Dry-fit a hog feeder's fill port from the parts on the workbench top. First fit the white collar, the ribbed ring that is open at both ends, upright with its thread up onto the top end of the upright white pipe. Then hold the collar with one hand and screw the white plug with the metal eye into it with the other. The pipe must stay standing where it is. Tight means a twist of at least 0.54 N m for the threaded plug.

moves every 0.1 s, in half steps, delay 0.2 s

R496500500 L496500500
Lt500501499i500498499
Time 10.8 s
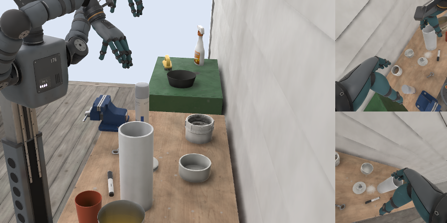C525 R459596555500600500585500447096t515488623i521606624m504606625r487607622l472604602e395559516 L459570630500600500415500553096t515512623i521394624m504394625r487393622l472396602e414571679

Lt500508497i500491496m500495498r500498499
Lt499515492i500484491m500490494r500492495l499495497
Lt501520487i500478485m500481487r500485490l499489492
Lt502518486m500481486r500482488l498482484
Lt500511490i500489489r500488491l499486487
Lt499506494m500493494r500492494
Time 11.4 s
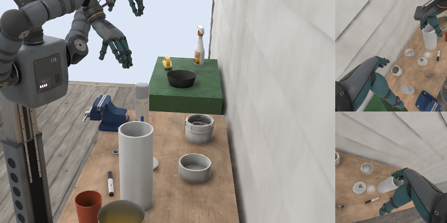C525 R459596555500600500585500447096t515488623i521606624m504606625r487607622l472604602e395559516 L459571630500600500415500553096t515525617i521381618m504384620r487386617l471391599e414571679

Lr500494495l499496495
Lt500500499l499497496
Rt500499499i500502499
Rt500492497i500509496m500505498r500503499
Rt498485492i500516491m500513492r500510495l499505497
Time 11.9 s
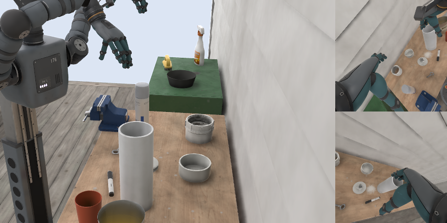C525 R459596555500600500585500447096t515488623i521606624m504606625r487607622l472604602e395559516 L459571630500600500415500553096t515536607i521370607m504370608r487370606l470377586e414571679

Rt499480487i500522485m500519487r500513491l499511492
Rt501483486i500515488m500518486r500520485l498518484
Rt500490491i500511489m500513490l499514487
Rt501496495r500511491
Rl499504495
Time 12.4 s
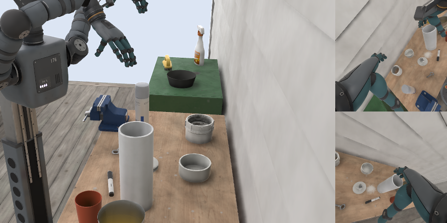C525 R459596555500600500585500447096t514468611i521624613m504624614r487620613l471615595e395559516 L459571630500600500415500553096t515536606i521370607m504370608r487369605l470377585e414571679

Rl499503496 Lt500499501i500501501r500501501l501500500
R495502485504500496500 L498512498t500498502r500504503l501501502
R496510465513502491500 L502532498t500493505i500505503m500503501
R496518443520502486500 L508552497t500498502i500503502m500503502
R495524429526502481500 L513570495t500495503i500504502m500502501
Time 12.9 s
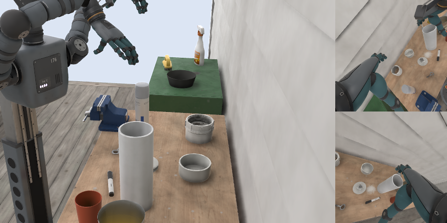C525 R459596554501600501585500447096t515464607i521630607m504630609r487631604l470623586e395560515 L460572630500600500415500553096t515536607i521371608m504370608r487370606l470377586e414572680

R496526425530502479500 L514586497t500487508i500508505m500504502
R493526427530504479500 L516598500t499500500i500499500m500499500e540586526
R493526431526504481500 L518598500500502500500t500494504i500503502m500502501e528584521
R494524437524504480500 L518594498t500507496i500497498m500498499e490554515
R494524437526502481500 L521592496t500505498i500498499m500501502e462532514
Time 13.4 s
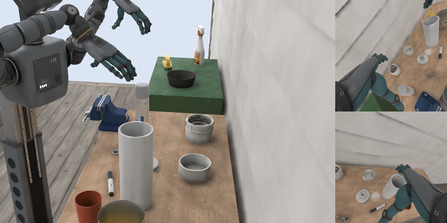C525 R460602537518595526583499445096t515464607i521630607m504630609r487631604l470623586e382573493 L464593630500600500415500553096t515525614i521378613m504374610r487373608l470378587e422589687

R493526431528502481500 L530596497500502498500t500506497e461522510
R496528425530504479500 L545600495e479516506
R498530425531504477500 L563596494500504500500
R498530425531502477500 L579588494500506500500
R496530425530502479500 L591574493500506498500
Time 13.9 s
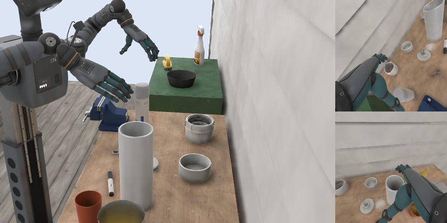C525 R460609519536580548582498442096t515464607i521630607m504630609r487631604l470623586e364591480 L473620628500600500416500555096t515532611i521374611m504374612r487373608l470378587e416599690

R496530425530504479500 L599562492500504498500
R496530425532504477500 L605552493502506498500
R496530425532504477500 L609544493502506498500
R497530427528504479500 L611542491500506498500
R497528433526504481500 L611544491500506500500
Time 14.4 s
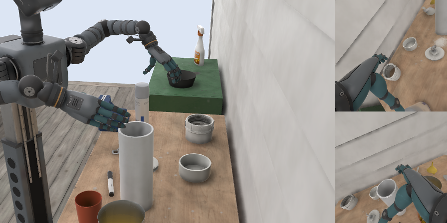C525 R460617499551553568580499440096t515464607i521630607m504630609r487631604l470623586e349606478 L499639626500600500420500560096t515532610i521374611m504374612r487373608l470378587e432601687

R497522447522504484500 L609550491500506500500
R498516462515502488500 L603556493500506498500
R496508481507500493500 L587568495500504498500
L567580497500504498500
R496498502500500498500 L538580500
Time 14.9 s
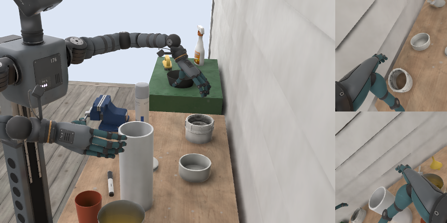C525 R461623482561527575578500437096t515464607i521630607m504630609r487631604l470623586e348615479 L529653623499600500425499566096t515532610i521374611m504374612r487373608l470378587e455612673

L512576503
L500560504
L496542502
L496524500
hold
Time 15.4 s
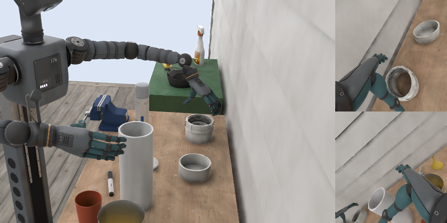C525 R460623482561526575578500437096t515464607i521630607m504630609r487631604l470623586e347616479 L539673622500600500426500567096t515532610i521374611m504374612r487373608l470378587e461620665

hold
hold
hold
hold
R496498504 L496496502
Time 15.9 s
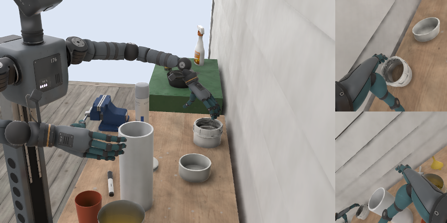C525 R460623482561526575578500437096t515464607i521630607m504630609r487631604l470623586e347616479 L539676622500600500426500567096t515532610i521374611m504374612r487373608l470378587e461621665

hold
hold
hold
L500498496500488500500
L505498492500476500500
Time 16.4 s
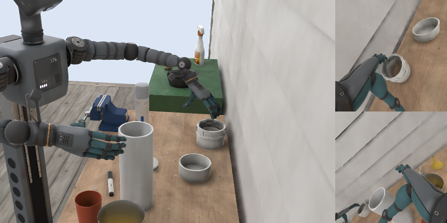C525 R460623482561526575578500437096t515464607i521630607m504630609r487631604l470623586e347616479 L539675622500600500426500567096t515532610i521374611m504374612r487373608l470378587e461620665

L509500491500468500500
L511500487498462500500
L512500485500456500500
L514500485500452500500e514500479
L514498485500450498500e519500474
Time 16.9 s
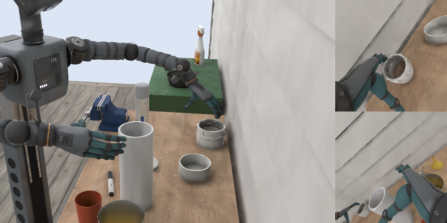C525 R460623482561526575578500437096t515464607i521630607m504630609r487631604l470623586e347616479 L541676620500600500412500548096t515532610i521374611m504374612r487373608l470378587e462620664

L513498487500450498500
L513500487498452500500
L513500487498452500500
L513500487500450500500
L513500487500450500500
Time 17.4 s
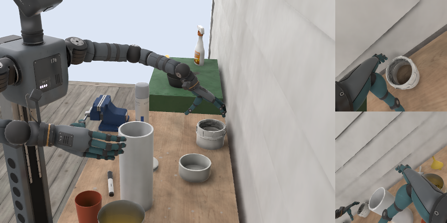C525 R460623482561526575578500437096t515464607i521630607m504630609r487631604l470623586e347616479 L545676616500600500400500503096t515532610i521374611m504374612r487373608l470378587e466621657

L514498485500452500500
L514500485500452500500
L514508485500452500500
L511518487500456500500
L507532493500472498500
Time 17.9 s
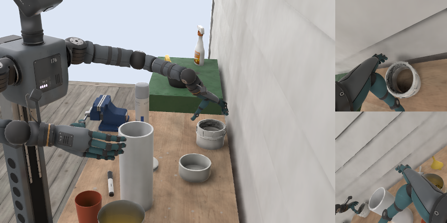C525 R460623482561526575578500437096t515464607i521630607m504630609r487631604l470623586e347616479 L550676612500600500410500457096t515532610i521374611m504374612r487373608l470378587e472624642

L500542500502490498500
L496538504502498500500
L496526502500500500500
L496514500
hold
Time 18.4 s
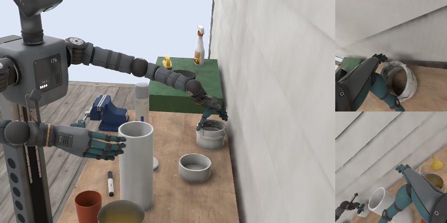C525 R460623482561526575578500437096t515464607i521630607m504630609r487631604l470623586e347616479 L552685611500600500421500438096t515532610i521374611m504374612r487373608l470378587e473627629

hold
hold
Lt500494504i500506504m500506504r500505504l501504504
Lt500490507i500511508m500511508r500511508l501508508
Lt500488508i500512509m500512509r500512509l501509509
Lt500496504i500511508m500512508r500511508l501509508
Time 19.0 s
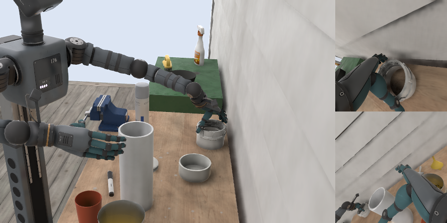C525 R460623482561526575578500437096t515464607i521630607m504630609r487631604l470623586e347616479 L552687610500600500421500438096t515532611i521375611m504375613r487374608l471379588e473628628

R498500502 Lt500500499i500503501m500501500r500504503l501504504
Lt501485506i499510503m500503499
L496504502t501468511i499516504m500506499
Lt502463511i499518505m500509501
Lt502463510i499522507m500514504r500501500l499500500
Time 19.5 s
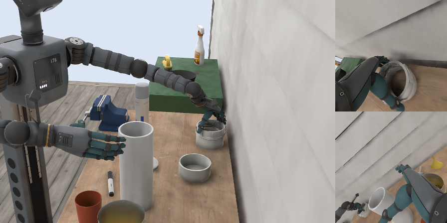C525 R460623482561525575578500437096t515464607i521630607m504630609r487631604l470623586e347616479 L552686610500600501421501438096t515527615i521384618m504384620r487387618l472390598e473628628

Lt501461507i499525507m501516504r500505503l499503502
Li499525508r500507502
Li499526508
Lt499463507r501508502
Lt498463507r501505502
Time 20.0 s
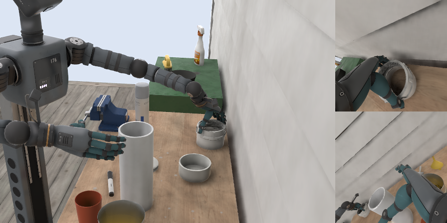C525 R460623482561525575578500437096t515464607i521630607m504630609r487631604l470623586e347616479 L552686611500600500421500438096t517520618i521384617m504384620r487387618l472395602e473628628

hold
hold
hold
Lt498462508i499524507r501506502
hold
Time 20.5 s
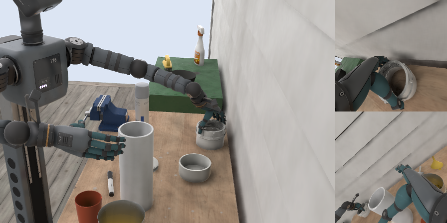C525 R460623482561525575578500437096t515464607i521630607m504630609r487631604l470623586e347616479 L552686610501600501421501438096t516522618i521385618m504385620r487389619l472396602e473628628

hold
L496490504
L494470501498502502500
L494442499498504500500
L492416497500506500500e506462517
R494498501500500500500 L487400487500510500500e507456515
L477392473500514500500e505460513
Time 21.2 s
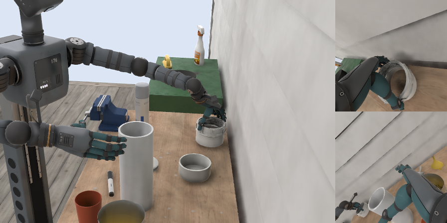C525 R460623482561526575578500437096t515464607i521630607m504630609r487631604l470623586e347616479 L552681610500600500420500440096t515523618i522385619m504386620r487389619l472395602e474626632

L466394456500520500500e503462508
L456402441500528500500
L447414430500532502500
L440424421500534502500
L438430417500536500500t498462507i498522506r501507502
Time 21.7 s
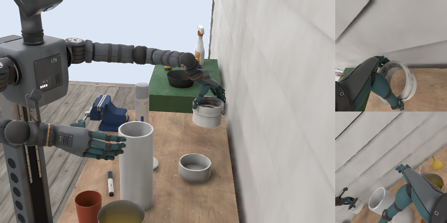C525 R460623482561526575578500437096t515464607i521630607m504630609r487631604l470623586e347616479 L545653601501600500411501454096t515523618i522385619m504386620r487389619l472395602e474615637

L436432415500538500500
L436434415498538502500
L436436415498538502500e504470458
L436436417500538500500e503466454
R498498502 L436434417500538500500e499466450
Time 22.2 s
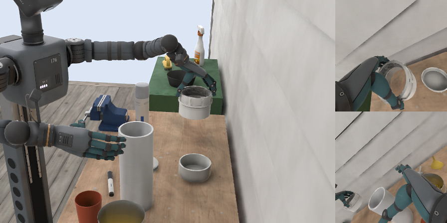C525 R460623482561526575578500437096t515464607i521630607m504630609r487631604l470623586e347616479 L529634578500600500401500487096t515522618i521385618m504385620r487389619l472395602e476609632

Re506496499 L436438415500536502500
L436442415500536500500
L433448411498538500500t497464507i498524507m502515503r501509503l500499499
L431460408498538500500
L431470406500538500500
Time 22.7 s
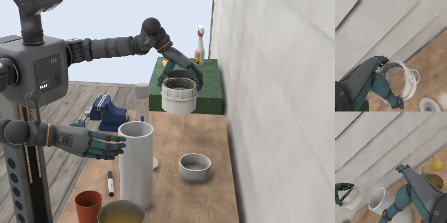C525 R460623482561526575578500437096t515464607i521630607m504630609r487631604l470623586e347615479 L512617553500600500403500523096t516521619i521384618m504384620r487388619l472395602e475599618

L429480406500538500500
L429492408498536500500t496465507r501510503
L431500410498534500500
L438506421498530500500
L448506434498526500500
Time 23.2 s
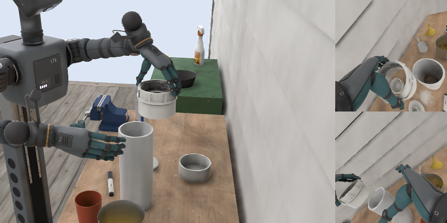C525 R460623481561525575578500437096t515464607i521630607m504630609r487631604l470623586e347615479 L492610526500600500417500556096t515522618i521384618m504385620r487389619l473397603e470595600

L461504450500520502500
L469502465500516502500
L480500480498510500500
L492498495
hold
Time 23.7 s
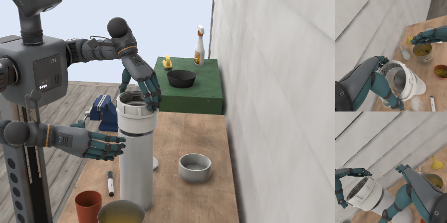C525 R460623481561525575578500437096t515464607i521630607m504630609r487631604l470623586e347615479 L479612508499600501433499574096t514523618i521385619m504386621r487389620l473397603e463594587

hold
hold
L498498504t498464507i498522506m501513502r501510503
hold
L497500506
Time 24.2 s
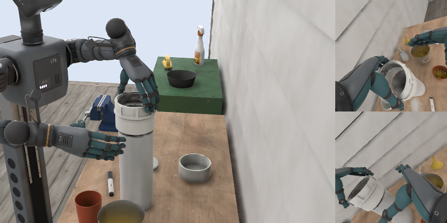C525 R460623482561526575578500437096t515464607i521630607m504630609r487631604l470623586e347615479 L479612507499600500434500575096t514523618i521385619m504386621r487389620l473397603e463595586

L499500508
Lr502511503
hold
L498496504
hold
L498500504498500498500
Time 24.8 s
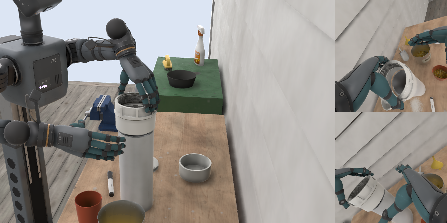C525 R460623481561526575578500437096t515464607i521630607m504630609r487631604l470623586e347615479 L479613507499600500434500575096t515522618i521385618m504385621r487389620l472397603e463595586

L500504502498500496500t497466507r501512504e500500502
L500508504e500500500
L498508504e500504500
L498510504
L498510504
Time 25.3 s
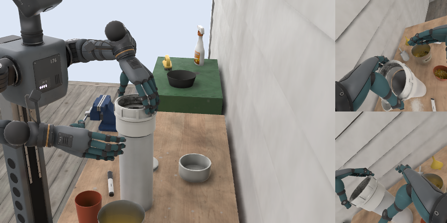C525 R460623481561526575578500437096t515464607i521630607m504630609r487631604l470623586e347615479 L479614507501600500434501575096t515522618i521385618m504385621r487389620l472396603e464595587

L499512506
L500516504
L498522504
L498526504
L498526504
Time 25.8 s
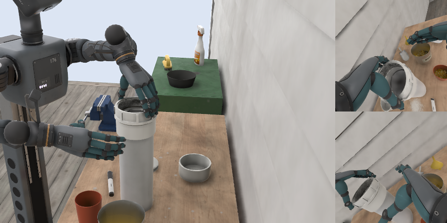C525 R460623482561526575578500437096t515464607i521630607m504630609r487631604l470623586e347615479 L479617507501600499434501575096t515522618i521385618m504385621r487389620l472396602e464597588

L500530504502500502500
L500526504502500502500
L498528504
L498530504504500502500t503459508i499524507m500514503r501506502
L500532504
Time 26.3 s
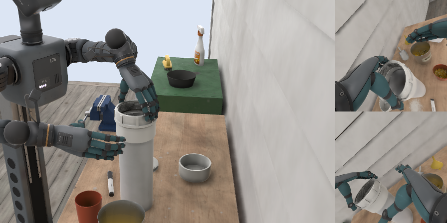C525 R460623482561525575578500437096t515464607i521630607m504630609r487631604l470623586e347615479 L479620507501600499434502575096t514523618i521385618m504385620r487389620l472396602e465599588

hold
L500532504r501508502
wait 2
Rt500501502i500499501m500499501r500496504l501499501 L498526504t502477507i499512505m500507502r500504502l500499499
Rt500505504i500496503m500497501 L498520504t499500500i500500501m500500501r500500501l500501500
Rt500501501i500497502m500497502r500498502 L498514504502500500500t500501499i500499499m500499499r500499500l500499499
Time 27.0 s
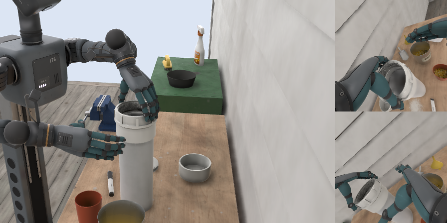C525 R460623482561525575578500437096t515464607i521630607m504630609r487631604l470623586e348615479 L479620507501600499434501575096t515522618i521385618m504385620r487389620l472396602e465599588

Rt500504503i500497502r500499501 L500508504500500500500t499502499i500500499m500499499r500499499l499497498
Rt500512507i500493504m500496502 L500502504t498502499i500500499m500498498r500498498l500498499
Rt500501500i500499500m500499500 L500500504t499502498i500498498m500498498r500497498l500495497
Rt500506504i500496503m500497502 Lt500507494i500493494m500493494r501493494l500490493
Rt500494496i500503498m500501500 L499500506i500494495m500494495r501493494l499486490
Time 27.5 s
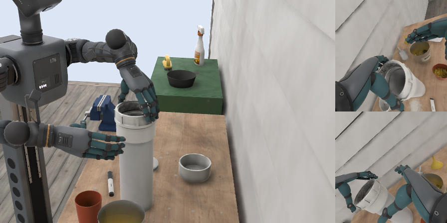C525 R460623481561525575578500437096t515472613i521623611m504626611r487627608l471621589e347615479 L479620507501600500434501575096t514526616i521382616m503382619r486386618l473398603e465599588

Lt499505495i500497498r501493494
L497496506t500500499r500495496
Rm500501500 L498482504t500498502l499496496
Rt500499500i500501500 L498466504t501498502l499496496
L497450510t501498502l499496496
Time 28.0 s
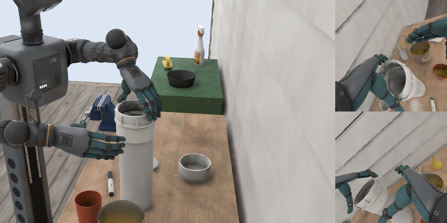C525 R460623481561526575578500437096t515468610i521625610m504626611r487627608l471621588e347615479 L479620507501600500434501575096t514532610i521376613m503376614r487377611l472385594e465599588

L500440524498498500500
L504450561498496498500m501500500l499497497
L506468597498494498500
L510484620498494500500e543508591
L509496626498492500500
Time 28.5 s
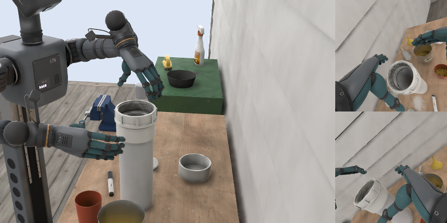C525 R460623481561525575578500437096t515468610i521626610m504627611r487627608l471621588e347615479 L479607515502600499432502574096t515529613i521377613m504376614r487376610l472382592e465593591

L507516623500492500500
L506538613500492498500e521526605
L505572593500492500500e513538604
L501600572500494500500e505556587
L501614552500494500500
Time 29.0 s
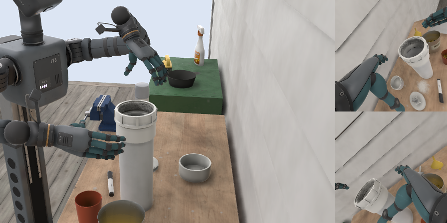C525 R460623482561526575578500437096t515468610i521626610m504627611r487627608l471621588e347615479 L482611547505600497427506568096t515529613i521377613m504376614r487376610l471382591e475598619

R502500504 L500616540500494500500
R510508517500498500500 L498618536498496500500
R523516532 L499620532498496500500
R535522548500496500500 L499616528500496500500
R540526558500494500500 L498610524500496498500
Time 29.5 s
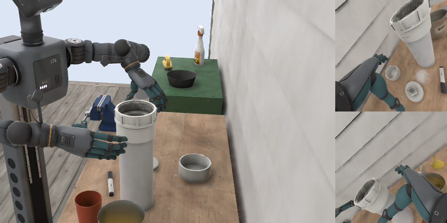C525 R462624484560525576578500438096t515468610i521626610m504627611r487627608l471621588e348616479 L482643559505600496424507564096t515529613i521377613m504376614r487376610l471382591e474615640

R540528560500494500500 L498598516
R536524556498494500500 L499580508
R528518543 L500560504
R519510530500498500500 L498542502
R508504517 L496520500
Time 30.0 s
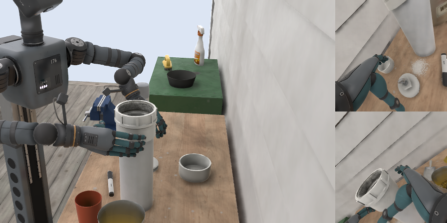C525 R472631498556526579582500442096t515468610i521626610m504627611r487627608l471621588e358619478 L482670564506600496422507563096t515529613i521377613m504376614r487376610l471382591e469627649

R501500506
hold
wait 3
L500498500
hold
hold
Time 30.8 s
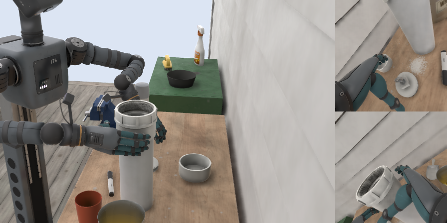C525 R474633501555526579582500443096t515468610i521626610m504627611r487627608l471621588e361619478 L482674563506600496422507563096t515529613i521377613m504376614r487376610l471382591e468630649

hold
Le502492498
Le506478499
Le510470497
Le511470495
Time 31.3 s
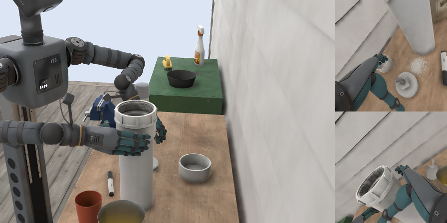C525 R474632501555526579582500443096t515468610i521626610m504627611r487627608l471621588e361619478 L482674563506600496423507563096t515529613i521377613m504376614r487376610l471382591e468629649

Le509472493
Le508470497
hold
hold
hold
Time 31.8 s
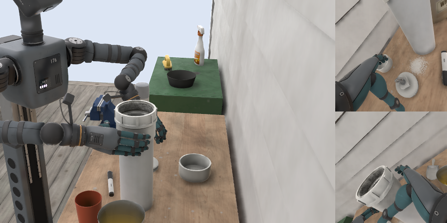C525 R474633501555526579582500443096t515468610i521626610m504627611r487627608l471621588e361619478 L482674563506600496422507563096t515529613i521377613m504376614r487376610l471382591e471621648

hold
R501500506 L500514500t500496503i500505504m500505504r500505504l501505505
R503500508 L500528500500498500500t500491506i500511508m500511508r500510508l501511509
R507498513 L500542500t500489507i500513509m500512509r500512508l500512509
R509498513 L500550500t500491505i500514508m500513508r500513508l500510507
R507498513 L502554500500498502500i500514506m500513505r500513505l500509505
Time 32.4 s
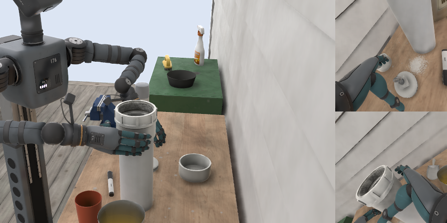C525 R475633502556526579582500443096t515468610i521626610m504627611r487627608l471621588e361619478 L483678563506600496422507562096t515524617i521383618m504383619r487382615l472390598e471622647

R505500511 L502554500t500497501i500514503m500513502r500512503l500510505
L500550500t500495503m500512501r500511501l500511505e499518490
L498542500t500492503i500509500m500512500r500512500l500505502
R498498502 L500530500t500489503i500511500m500512500r500511500l500504501
L500520500t500489502i500507500m500510500r500510500
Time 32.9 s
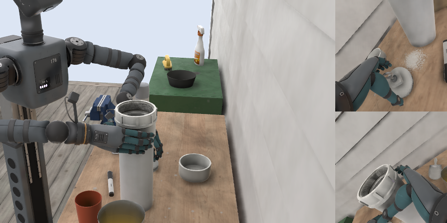C525 R477633504555526579582500443096t515468610i521626610m504627611r487627608l471621588e363618478 L483692563505600496421506561096t515515622i521403625m504402625r487401622l473408608e470628645

L498508500t500489501i500506500m500505500r500505500
L498502502t500487500m500502500r500503500
Lt500494501i500505500m500502500
Lt500482500i500511500m500506499
Rt500502502i500497502m500497502r500496503l501497503 Lt500497500i500503500m500503500r500503500l499499499
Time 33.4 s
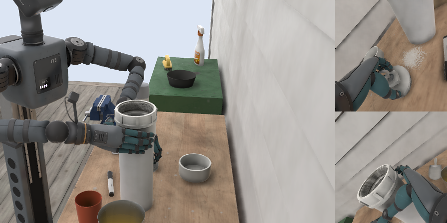C525 R477633504556526579582500443096t515468610i521626610m504627611r487627608l471621588e363618478 L483696562505600496421506561069t515497624i521413625m504413625r487412622l474415610e469630644

Rt500508506i500492507m500491507r500491507l501492508 Lt500493499i500505500m499507500r500509500l499505499
Rt500512508i500488509m500488509r500487509l501488510 Lt500494499i500507500m499511500r500512500l499506499
Ri500488508m500488508r500488508l500488509 Lt500489500i500512500m500512500r500512500
Ri500486508m500488507r500488507l500489507 Lt500489500i500512500m500512500r500512500l499507499
Rt500503502i500488506m500488505r500488505l500490506 Lt500490500i500511500m500511500r500512500l500510500
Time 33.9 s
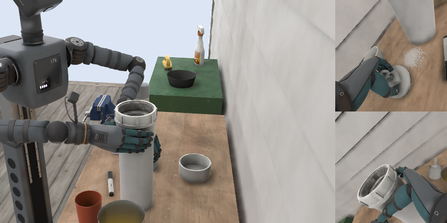C525 R477633504555526579582500443096t515476616i521617617m504618619r488617615l472611597e363618478 L483696562505600496421506561047t515486624i521424625m504424625r487422622l473421610e469630645

Rt500503502i500489505m500489504r500489503l500492505 Lt500495499i500503499m500501499r500506500
Rt500506503i500503498m500502499r500490501 Lt502477494i499510497m500503498
Rt500506502i500498501m500501500r500499500l500502499 Lt504461486i499517494m501507496l500502500
Rt501520504i499489503m500496500 Lt504459484i499521493m501511496
Rt500534505i499476506m500487502r501497501 Lt504459484i499525492m501515496r500501500l500502500
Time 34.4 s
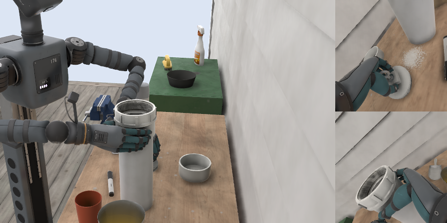C525 R477633504556526579582500442096t515481620i521609622m504608624r487604621l472599605e363618478 L483696562505600496421506561035t515479624i521430625m504429625r487434622l473431610e469630645

Rt500537504i499473505m500486502r501491502 Li499526491m500515495r500503500l500503500
Rt500537503i499470506m500482502r501488503l500499501 L500500502
Rt499541503m500483502l501497502
Rr501491502 L500502502
Rr501492501 L498504502
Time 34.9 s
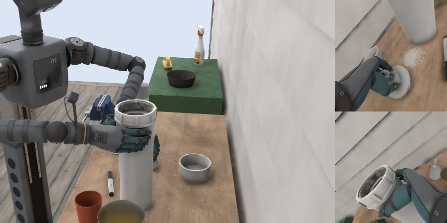C525 R477633504556526579582500442096t516484621i521607623m504607624r487604621l472602604e363618478 L483696562505600496421506561033t515477624i521429625m503429625r487436622l472434610e469630645

hold
L498506504
hold
L498506504500500500500
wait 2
Rt497540502i499471506r501491502 L498502504
L498482504
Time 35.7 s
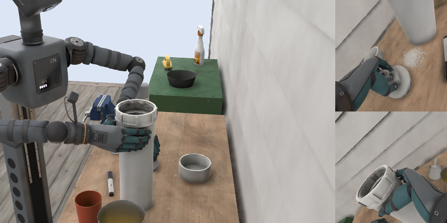C525 R477633504556526579582500443096t516485622i521607623m504607625r487604621l472599605e364619478 L483696562505600496421507561033t515477624i520429625m503429625r487436622l472434610e469631644

L498454502
L500426500
L498412500500498500500e510460501
Rt496538502 L500396500500496500500e512450501
L500386500500496500500e510450497
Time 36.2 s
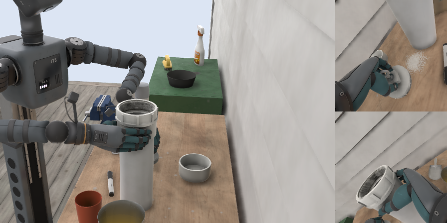C525 R477632504556525579582500442096t517486622i521608623m504607625r487604621l472599605e363619478 L483685562505600496421507561033t515477624i520429625m503429625r487436622l472434610e470627646

L498382500500494500500e509450489
L498378498500492500500e511450487
L498378496500490500500e512448481
Rt495538502i499469506 L498378496500490500500e509448475
L500378496500490498500e507446471
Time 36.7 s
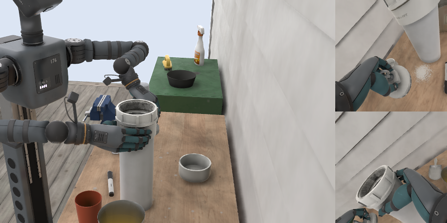C525 R477632504556525579582500442096t517485622i521608623m504607625r487604622l472599605e363619478 L483653561505600496417507556033t515477624i520429625m503429625r487436622l472434610e473613645

L498380496500488500500e504442462
L501380494500488500500e500440460
L501380490500488500500e497438455
Rt494537502r502490502 L500386482500486500500t503460484m501515495e491434447
L501398472500486498500e483428446
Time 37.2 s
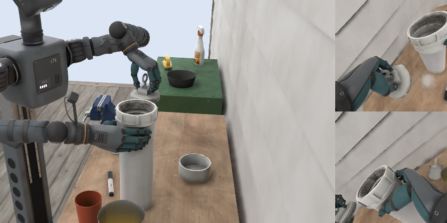C525 R477632504556525579582500442096t516485622i521608623m504607625r487604621l472599605e363619478 L484620559506600497412507547033t515477624i520429625m503429625r487436622l472434610e474597636

L503430456500486498500e475428445
L504460446498486498500e476444441
L505478452498488498500
L504490464498492500500
L502496484
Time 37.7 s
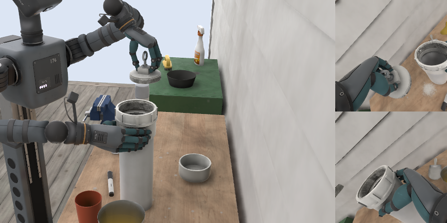C525 R477632504556525579582500442096t516485622i521608623m504607625r488604622l472599605e363618478 L484599548507600498407508535033t515477624i520429625m504429625r487436622l472434610e469579622

hold
hold
Rt493536502
hold
hold
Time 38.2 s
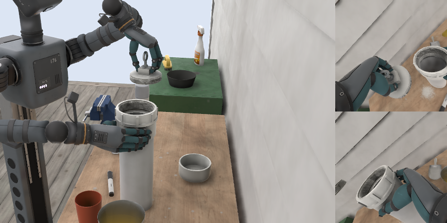C525 R477632504556525579582500443096t516485622i521608623m504607625r488604622l472599605e363618478 L485599544507600497406508532033t515477624i520429625m504429625r487436622l472434610e468577616

hold
L500500504
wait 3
L497500488500504500500
L493500469498510498500
L491500453498516496500
L490500443498520496500
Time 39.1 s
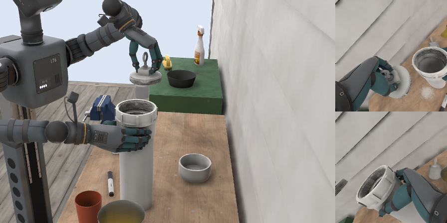C525 R477632504556525579582500443096t515485622i521608623m504607625r488604622l472599605e363618478 L485599542507600497407508535033t515477624i520429625m504429625r487436622l472434610e468577615

Rt493535502i500469506 L489500433496522498500
L487502426496524498500
L487504426496524496500
L489508431496522496500
L490516445496516498500e486508460
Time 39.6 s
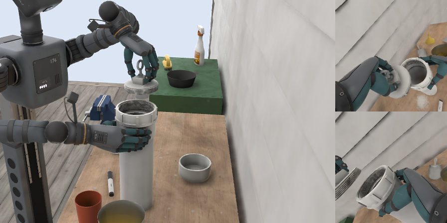C525 R477632504556525579582500443096t516485622i522608623m504607625r488604622l472599605e363618478 L482600522509599494416511553033t515477624i520429625m504429625r487436622l472434610e465578604

L492522461498510498500
L494520477
L497518488
Rt493534502m500483501r501489502 L496514498494500495500
L495512506493500493500
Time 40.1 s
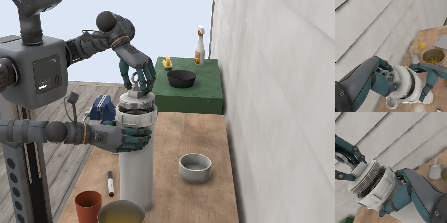C525 R477632504556525579582501443096t515485622i522608623m505607625r488604622l472599605e363618478 L480605509511599492422513562033t515477624i520429625m504429625r487436622l472434610e462581594

L497506508494500495500
L497502508
L495500508
L491500509
Ri499468505 L493500509
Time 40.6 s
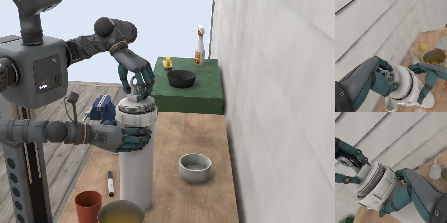C525 R477632504555525579582501443096t516485622i522608623m505607625r488604622l472599605e363618478 L479607509514598488423518561033t515477624i520429625m504429625r487436622l472434610e464582596

L495500508
R500500504498500500500 L498504504504500504500
L502506502507500509500
L504506500509500511500
Rt494533502i498469505 L504506498509500511500
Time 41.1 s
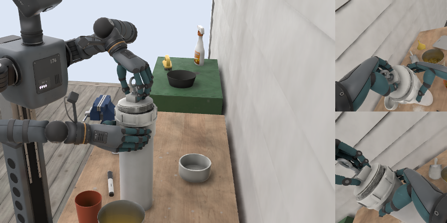C525 R477632504555525580582500443096t515485622i522607624m505607625r488604622l472599605e363618478 L479608510512599489423516561033t515477624i520429625m504429625r487436622l472434610e464583596

L504506500507500509500
L504506502
L502504502
L502504502500502500500
L502502502500516500500
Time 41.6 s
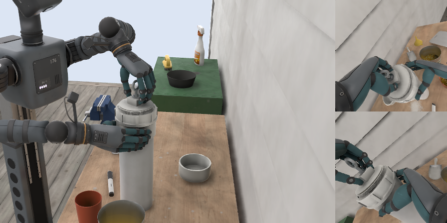C525 R477632504555525579582500443096t515485622i522607624m505607625r488604622l472599605e363618478 L480610509505600495422507562033t515477624i521429625m504429625r487436622l472434610e463583592

L502502504500530500500
L501502506500538500500
L501500506500536498500
L499500506498522498500
L500500504498508500500
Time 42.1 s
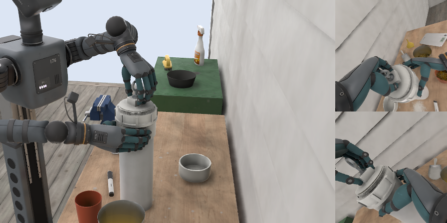C525 R477632504555525579582500443096t516485622i522607624m504607625r488604622l472599605e364618478 L480610509504600495438506578033t516477624i520429625m504429625r487437622l472434610e465586595

Rt495533502i499468505r501488502 Lt501460484m501515494
hold
L500502504t500469490i500520495m501512496
Lt500489498i500507499m500504499
Lt500501500i500499500m500499500l500499500
Lt500501500i500499500m500499500r500498500l500498500
Lt500501500i500498500m500498500r500497500l500497500
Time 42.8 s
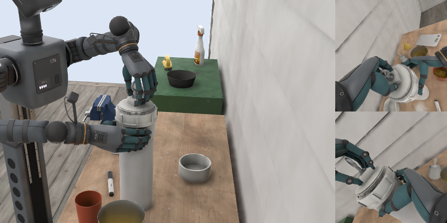C525 R477632504555526579582500443096t516485622i522607624m504607625r487604622l472599605e363618478 L480610509504600494443507582034t516478624i521429626m504429625r487437622l472434610e466587596

Lt500502500i500498500m500498500r500496500l500497500
Lt499506500i500495500m500494500r500493500l500493500
Lt499511500i500490500m500490500r500488500l501487500
Lt498518500i500486500m500486500r500482500l500480499
Lt498518499i500490500m500491500r500484500l500485499
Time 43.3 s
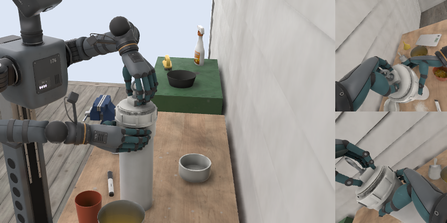C525 R477633504555526579582500443096t516485622i522607624m504607625r487604622l472599605e363618478 L480610509504600494443507582041t517481624i521425626m504425626r487432622l472430610e466587596

Lt498515499
hold
Lt500503499
Lt500499500
Rr502487503 Lt501493501
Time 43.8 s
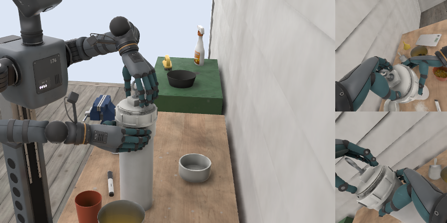C525 R477633504555526579582500443096t516485622i522607624m504607625r487604622l472599605e363618478 L480610509504600494443507582073t514501624i521412626m504413626r487413622l472411609e466587596

L500496504t501493501
Lt501492501
Rr502488502 L498498504
L497496506498500498500t500498500
L499494508496498496500
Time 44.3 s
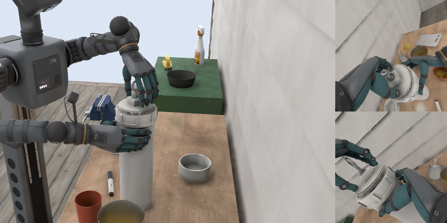C525 R477633504555526579582500443096t516485622i522607624m505607625r488604622l472599605e363618478 L480610509504600494443507582067t515495624i521412626m504413626r487413622l472411609e466587596

L499492508492494495500
L499490510489492491500e505494515
L501490510485490486500e506492519
L503490512481486486500
L501494512481486486500
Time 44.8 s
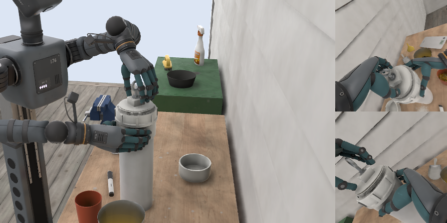C525 R477633504555526579582500443096t516485622i522607624m505607625r488604622l472599605e363618478 L480608510510599488440516578066t515493624i521412626m504413626r487413622l472411609e467586599

L499496512485490486500
L499500510489492489500
L499510506492494495500
L504520504
L515518510
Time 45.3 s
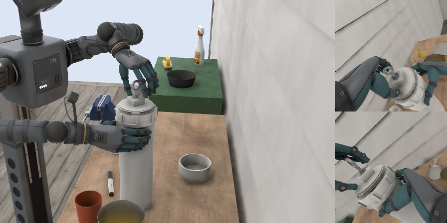C525 R477633504555526579582500443096t516485622i522607624m505607625r488604622l472599605e363618478 L481607511524594476435534568066t515493624i521412626m504413626r487413622l472411609e469586604

L533518515t499501500
L549518511
L554518502t496501501
L549518491t496500501
L538516484t495499501
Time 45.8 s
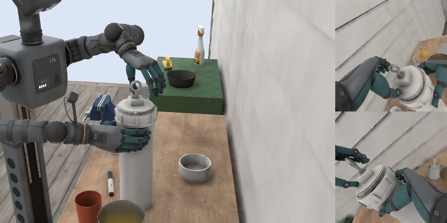C525 R477633504556526579582500442096t516485622i522607624m504607625r488604622l472599605e364618478 L488608513523594475434534568067t518494624i521412626m504413626r487413622l472411609e471588607

L523506490t496499500
L506494505t497498500
L466490523e500486516
L425490528t500499500e498480518
L410492495t502500500
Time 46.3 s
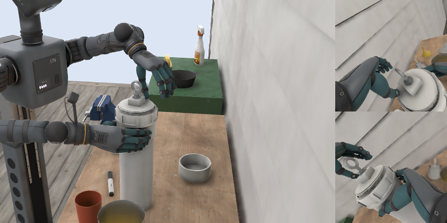C525 R477633504556526579582500442096t516485622i522607624m505607625r488604622l472599605e364618478 L493607511523594476434533568066t513494625i521412626m504413626r487413622l472411609e470589604

L421496448
L464502416
L509506412
L519516452
L510522497
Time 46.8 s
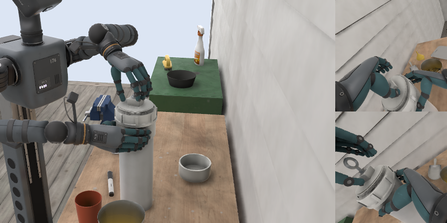C525 R477633504555526579582500443096t516485622i522607624m505607625r488604622l472599605e363618478 L477606499524594476435534568066t514494625i521412626m504413626r487413622l472411609e465585596

L497518528
Ri499467505r502489502 L490518543e517502528
L494518554e522500542
L508516563t497511500
L530516563t494513500
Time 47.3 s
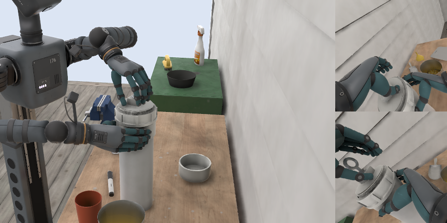C525 R477632504555526579582500443096t516485622i522607624m505607625r488604622l472599605e364618478 L476608501523594474435535567057t519484625i521412626m504413626r487413622l472411609e465586594

L547516555t491515499
L563516537504500498500t488515499
L567518517t487514499
L561520498t486511498
L549518489t486507498
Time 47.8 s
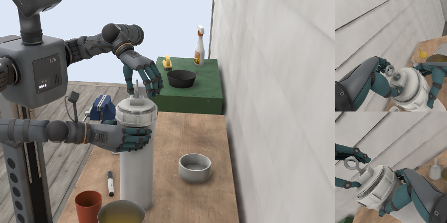C525 R477632505555526579582500443096t516485622i522607624m505607625r488604622l472599605e364618478 L486608512523594474435534567066t521494624i521412626m504413626r487413622l472411609e470587606

L535508496t486504498
L513496509t488500499
L469492525t491498500e502488520
L424490530t500496501e500482520
L410492495t507494502e488484481
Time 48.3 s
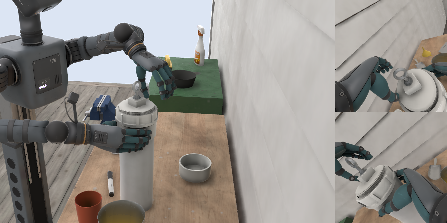C525 R477633503555526579582500442096t517485622i522607624m505607625r488604622l472599605e364618478 L493607511523594476434533568073t507501623i521412626m504413626r487413622l472411609e470589604

L423496450t509494502e473486435
L466502416t507496501e463496414
L511506413e462506420
L521516452
L510522497
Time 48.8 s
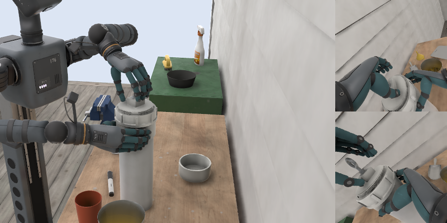C525 R477633504555526579582500443096t516485622i522607624m505607625r488604622l472599605e363618478 L477606499524594476435534568067t514494625i521412626m504413626r487413622l472411609e465584596

L497518530
L490518543
L496518554
L508516563t496511500
L528516563t493513500
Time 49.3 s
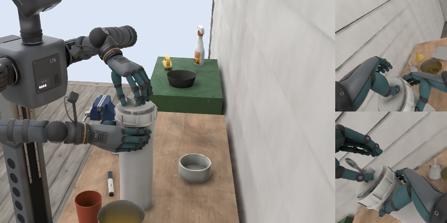C525 R477632504555526579582500443096t516485622i522607624m505607625r488604622l472599605e364618478 L476608501524594475435535568057t519484624i521412626m504413626r487413622l472411609e465586594

L547516555t491515499
L561516536t489515499
L569518517t487514499
L564520499t486511499
L551522489t486506499e501512492
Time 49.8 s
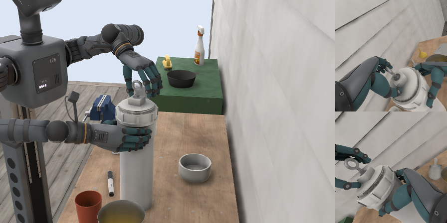C525 R477632504556526579582500443096t516485622i522607624m505607625r488604622l472599605e364618478 L485608512523594474435534568067t521495624i521412626m504413626r487413622l472411609e470588606

L533522493t487502499
Lt489499499
L509522507t492498499
Lt495499499
L507518507
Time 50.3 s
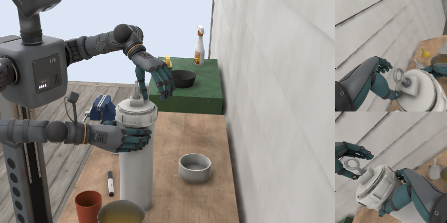C525 R477633504556526579582500443096t516485622i522607624m505607625r488604622l472599605e364618478 L493608509522594476434533568070t510497624i521412626m504413626r487413622l472411609e470588604

L507504509t499503500
L501490514t501504501
L465486527t503504501
L423488530t505500501
L412494495t506497501e486482478
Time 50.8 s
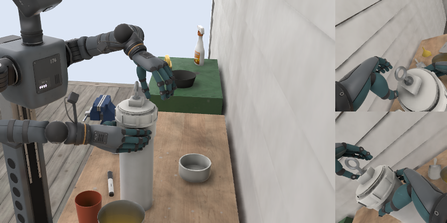C525 R477633504555526579582500443096t516485622i522607624m505607625r488604622l472599605e364618478 L493607511523594476435533568069t508496624i521412626m504413626r487413622l472411609e470588605

L425496448t504497500e470482437
L466502418e464496416
Rt496534502i499466505 L509506414e464508420
L519518452
L510522497
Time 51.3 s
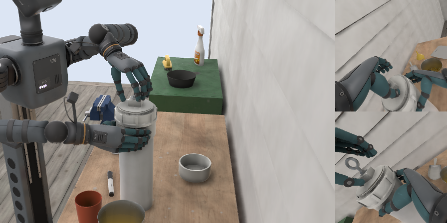C525 R476633504555526579582500443096t516485622i522607624m505607625r488604622l472599605e363618478 L477607500524594476435534568066t515494624i521412626m504413626r487413622l472411609e465584596

L497516528
L490516543
L494516554
L508514563t497510501
L528514563t494513501
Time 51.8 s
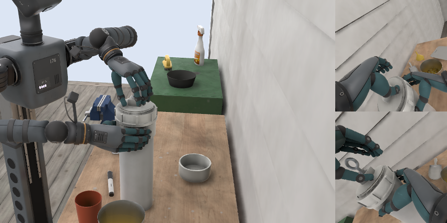C525 R477633504555526579582500443096t516485622i522607624m505607625r488604622l472599605e364618478 L477609501524594475435535568057t518485624i521412626m504413626r487413622l472411609e465586594

L545514555t492514500
L561516536t490515499e516514536
L569518517t489514499e510512519
L562520498t488511499
L549518489t487507499
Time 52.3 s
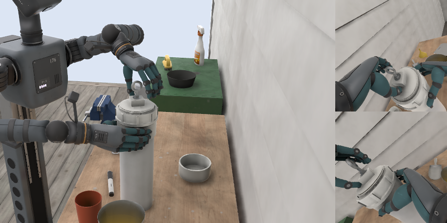C525 R477632504555526579582500443096t516486622i522607624m505607625r488604622l472599605e364618478 L486608512523594474435534568066t521494625i521412626m504413626r487413622l472411609e470587606

L533508495t487503498
L513498509t488500499
L469492527t490497499
L426490531t499496500
L412492495t506494501
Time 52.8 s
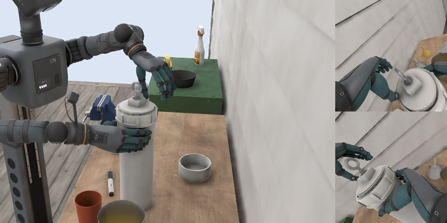C525 R477633503556526579582500442096t517485622i522607624m505607625r488604622l472599605e364618478 L493608511523595476434533568073t508501623i521412626m504413626r487413622l472411609e470588605

L423496448t508495501e470482437
L464502418t507496501e462490418
L509506414
L521516452
L510522497
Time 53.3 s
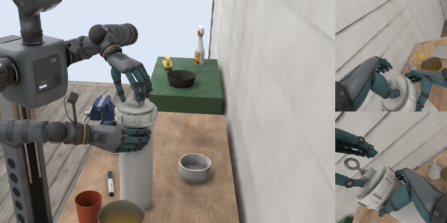C525 R476633504555526579582500443096t516485622i522607624m505607625r488604622l472599605e363618478 L477607500524594476435534568067t514494624i521412626m504413626r487413622l472411609e465584596

L497518528
L490518543
L496516556t498505500
L508514563t496511500
L528514561t493514500e525508555
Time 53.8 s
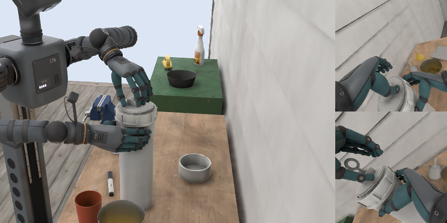C525 R477633504555526579582500443096t516485622i522607624m505607625r488604622l472599605e364618478 L477609501524594475435535568056t519484624i521412626m504413626r487413622l472411609e465586594

L545514553t491515500e521510550
L562516539t488515499
L570520519t486513499
L564522499t486509498
L551522489t486505499
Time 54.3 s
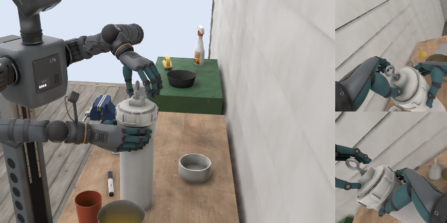C525 R477632505556526579582500442096t516486622i522607624m505607625r488604622l472599605e364618478 L486608512523594474435534568068t521496624i521412626m504413626r487413622l472411609e470587606

L531522493t488501499
L516522502t490499499
Lt493498499
hold
L505516507t498501500
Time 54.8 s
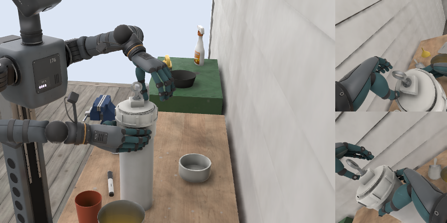C525 R477633504556526579582500443096t516486622i522607624m505607625r488604622l472599605e364618478 L493609509522594476434533568069t510497624i521412626m504413626r487413622l472411609e470588604

L507504509t501503501
L501490512t503504501
Ri498465505r502490502 L465488525t503504501
L423490530t505500500e500482520
L412494497t505498500e486478480
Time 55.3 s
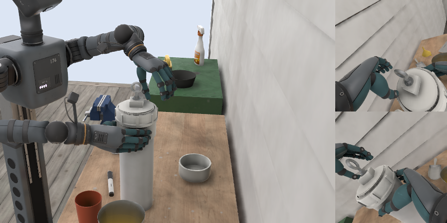C525 R477633504555526579582500443096t517485622i522607624m505607625r488604622l472599605e364618478 L493608511523594476435533568068t509496624i521412626m504413626r487413622l472411609e470588605

L423496450t504497500e472486437
L466502416e465498414
L509506412e464508420
L521516452
L510522497
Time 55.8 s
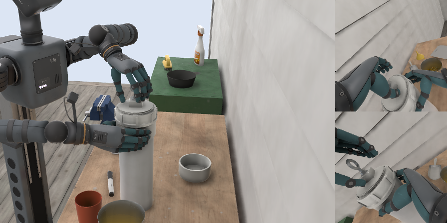C525 R476633504555526579582500443096t516486622i522607624m505607625r488604622l472599605e363618478 L477607499524594476435534568067t515494624i521412626m504413626r487413622l472411609e465584596

L497516530
L489518545
L496516556
L509514565t495511500
L532514564t493513500
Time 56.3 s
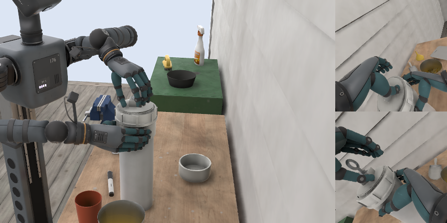C525 R477632504555526579582500443096t516486622i522607624m505607625r488604622l472599605e364618478 L477609501524594475435535568057t519485624i521412626m504413626r487413622l472411609e465585594

L551514553t491514500
L565516533t490515500e515514534
L569518513t489513499
L563520494t488510499
L550518483t487506498
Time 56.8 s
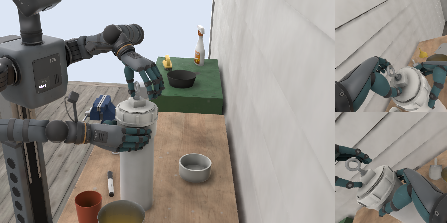C525 R477632504556526579582500443096t516486622i522607624m505607625r488604622l472599605e364618478 L487609512523594474435534567067t520494625i521412626m504413626r487413622l472411609e470587606

L533508491
L515496508t490498499
L485492531t492495500
L452490541t500494501
L431494525t507494501e499486512
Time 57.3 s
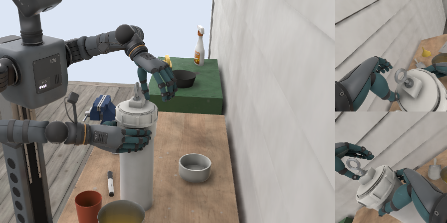C525 R477633503556526579582500442096t517486622i522607624m505607625r488604622l472599605e364618478 L494608510523595476434533568074t508501623i521412626m504413626r487413622l472411609e470588604

L430498499500498500500t508495501e488480481
L455502485507478511500
L486506484512458519500
L499512486515448526500t501499500
L503514488515448526500
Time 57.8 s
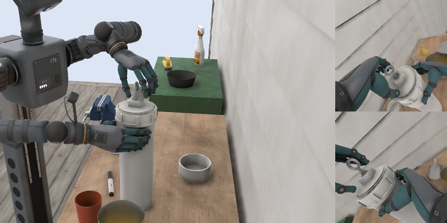C525 R477633504555526579582500443096t516486622i522607624m505607625r488604622l472599605e363618478 L480608512521596481426528561067t514494624i521412626m504413626r487413622l472411609e468583603

L501512492512456519500
L500508498509468513500
L500504502503484506500
hold
hold
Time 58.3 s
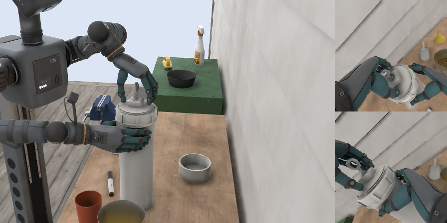C525 R477633504555526579582500443096t516486622i522607624m505607625r488604622l472599605e363618478 L480611509507600498404507528066t515494624i521412626m504413626r487413622l472411609e456581584

hold
L498502504500496500500t500497500i500501500m500503500r500502500l500504500
L498504504500492500500t500491500i500507500m500508500r500508500l500510500
L498504504500492500500t500488500i500510500m500512500r500512500l500513500
L498502504500494500500t500488500i500510500m500512500r500512500l500513500
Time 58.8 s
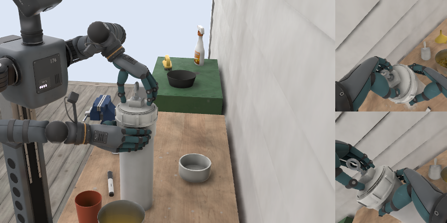C525 R477633504555526579582500443096t516486622i522607624m505607625r488604622l472599605e363618478 L480611509507600498404507526064t515492624i521413626m504414626r487413622l472413609e455582583

Lt500489500i500511500m500513500r500512500l500513500
L500504504t501490500i500513500m500513500r500513500l500513500
Lt501490500i500513499m500501499r500512500l500505500
Rt495534502i500465505r501490502 L499506506t501494499i500504499m500504498r500504500
Lt502476494i500510497m501507497
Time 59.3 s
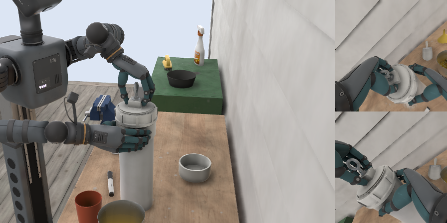C525 R477633504555526579582500443096t516486622i522607624m505607625r488604622l472599605e363618478 L480612509507600499403507522036t515480625i521429626m504429627r487433622l472434609e454582582

L498508504t504462486i500519494m501513496
Lt504458482i499522492m501514495
L500508504500502500500t505458482i499525492m500517495r500501500l500501500
R501498508 L498510504500514498500r500503500l500503500
R503498510 L498510502500528498500i499526492
L498512502500542500500t503460483m501518494e527508529
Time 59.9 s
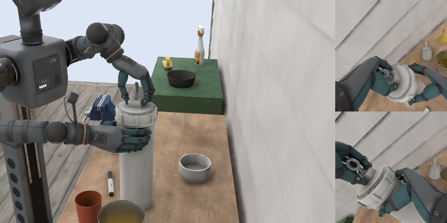C525 R477633504555525579582500443096t516486622i522607624m505607625r488604622l472599605e364618478 L480612509507600498403507524033t515476624i521428626m504428626r487435622l472433609e454582582

R505498513 L496514500500554502500
L496514500500560502500t499461483i501528491
L496514500500562500500
L494514499500560500500t494461483m502515495r500497500
L492512497500554500500
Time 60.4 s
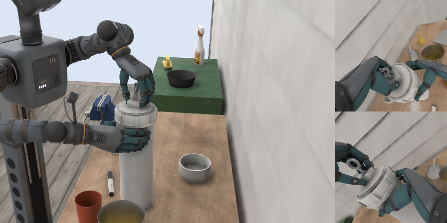C525 R477633504556526578581500442096t516486622i522607624m505607625r488604622l472599605e364618478 L480612509506600496422507562031t523476624i519427626m503431625r487440621l472436609e462584591

R505498513 L490512497500546500500t488461483i502530490m502513495
L488512497500538502500
L488512497500526502500t484461483m502511496r500501500
Lt482461483
R505498513
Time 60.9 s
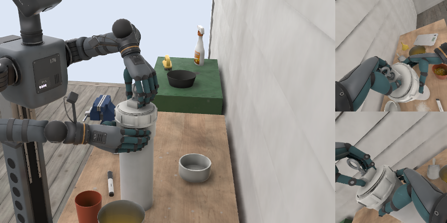C525 R477633504557526578581500441096t516485622i522607624m505607625r488604622l472599605e363618478 L481612509504600494449508586030t528475623i518427626m503434625r487437622l472436609e467589597

hold
hold
L486512497502516500500
L486512497502520500500
L486512499500520500500
L486512499500520502500
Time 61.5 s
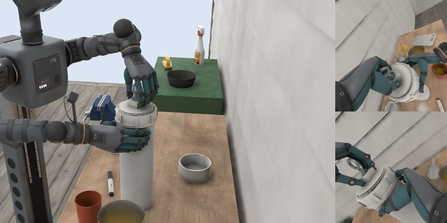C525 R477633504557526578580500441096t516486622i522607624m505607625r488604622l472599605e363617478 L481612509504600494451507587030t527475623i519427626m503433625r487438622l472436609e467589597

hold
hold
R505498511t496525504i499474506m500487502r501493502 L486510499500492500500t489467488i502525493m501509497e497492494
R503498510t498508503i500491503m500495501r500498501 L486506499500474500500t494489498i501508499m501503499
R503498508t500499500i500501500m500501500r500501500 L488502501502468502500t501500500i500499500m500501500r500499500l500499500
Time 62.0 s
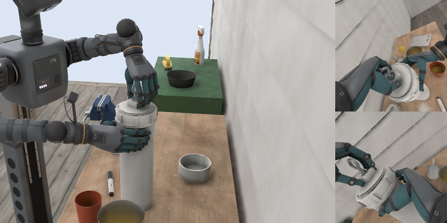C525 R477633504558526578580500440096t516486622i522607624m505607625r488604622l472599605e363617478 L481612509503600493457507590030t527475623i519427626m503433625r487438622l472436609e468590597

R501498510t500501500i500502499m500503499r500503499l500501499 L492500501500470502500t502501500i499498500m500500499r500498500l500498500
Rt501502500i500504498m500504498r500504498l500502499 L494498501500478500500t503500499i499497500m500499500r500498500l500497500
R497498508t500501500i500504498m500504498r500504498l500503498 L492496503500486500500t504500499i499497500m500498500r500497500l500497500
Rt500498498i500507495m500506496r500507496l499507496 L494494503498492500500t501504500i500495500m500494500r500494500l500493500
R497498506t500492495i500512491m500511493r500512493l499516489 Lt494510500i501491499m501488499r500483499l500487500
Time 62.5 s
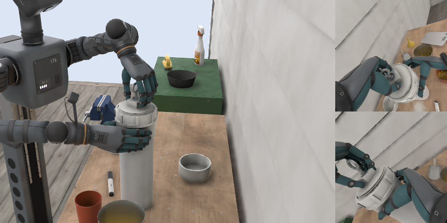C525 R477633504556526579582500442096t516480620i522608623m505608625r488606622l473598605e363618478 L480612509504600496433506574036t525479624i519425626m503430626r487436622l472434609e465585594

R490498497t504487491i500515488m500512492r500514491l498520485 L498494504t491514501i502487500m501483499r500481500l499480500
R483498486t500489492i500510492m499510493r500511492 L500492504500500500500t491513501i502489500r501480499l501485500
R472498477498500500500t499495496i499504497r500507495 L498484504t494508500i502494500r501489500
R461496472t497501500 L498474504i501500500r500496500
R449490469e457512504 L498462504t498501500
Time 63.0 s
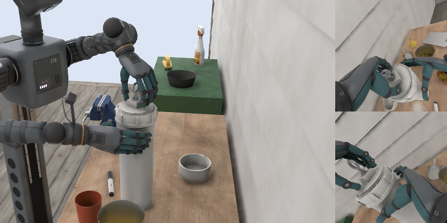C525 R475633502555526579582500443096t518469612i522623612m505622616r488621613l471618592e361619478 L480611509505600495430507572064t519492624i520412626m504414625r487415622l471414609e464584594

R439484470 L497448506i500501500
R440482476 L499434506
R448482483 L499422508t499499500
R459486490 L498422520
R472488495 L494430538
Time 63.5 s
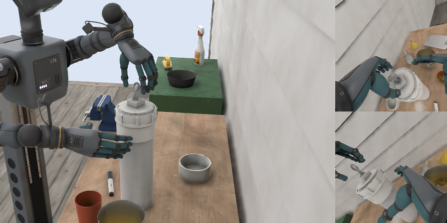C525 R461630493555526579582499443096t515470612i521623612m504624614r488624610l471620590e348620479 L479598509505600495431507572069t516495625i521412626m504411625r487411622l473412609e460579591

R486494499 L495452552
L496472556e512484539
L495484548
L494490536
L496494520
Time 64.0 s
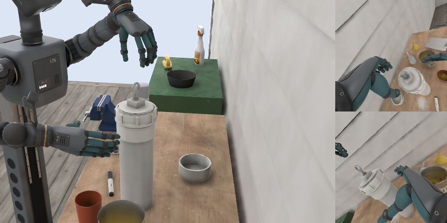C525 R454628491555526579582499443096t515470612i521623612m504624614r488624610l471620590e342618480 L478582518505600495431507572068t515494624i521412626m504411625r487411622l473412609e457571596

L497498508
hold
R500498504
hold
hold
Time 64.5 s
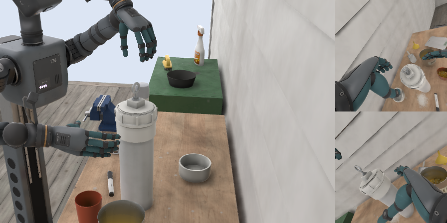C525 R454628491555526579582500443096t515470612i521623612m504624614r488624610l471620590e342618480 L478581522505600495431507572068t515494624i521412626m504411625r487411622l473412609e459570600

hold
hold
R499498506 L499500506
hold
hold
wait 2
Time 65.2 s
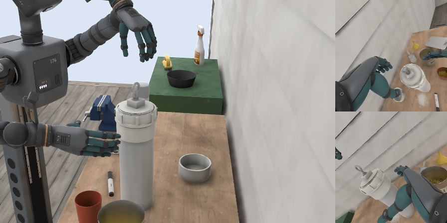C525 R455628491555526579582500443096t515470612i521623612m504624614r488624610l471620590e342618480 L478581523505600495431507572068t515494624i521412626m504411625r487411622l473412609e459570600

hold
hold
hold
hold
hold
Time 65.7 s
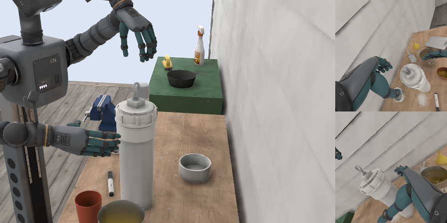C525 R455628491555526579582500443096t515470612i521623612m504624614r488624610l471620590e342618480 L478581523505600495430507572068t515494624i521412626m504411625r487411622l473412609e459570600

hold
hold
hold
hold
hold
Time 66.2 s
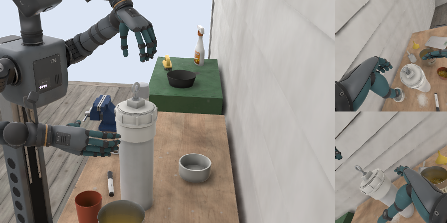C525 R455628491555526579582500443096t515470612i521623612m504624614r488624610l471620590e342618480 L478581523505600495430507572068t515494624i521412626m504411625r487411622l473412609e459570600

done
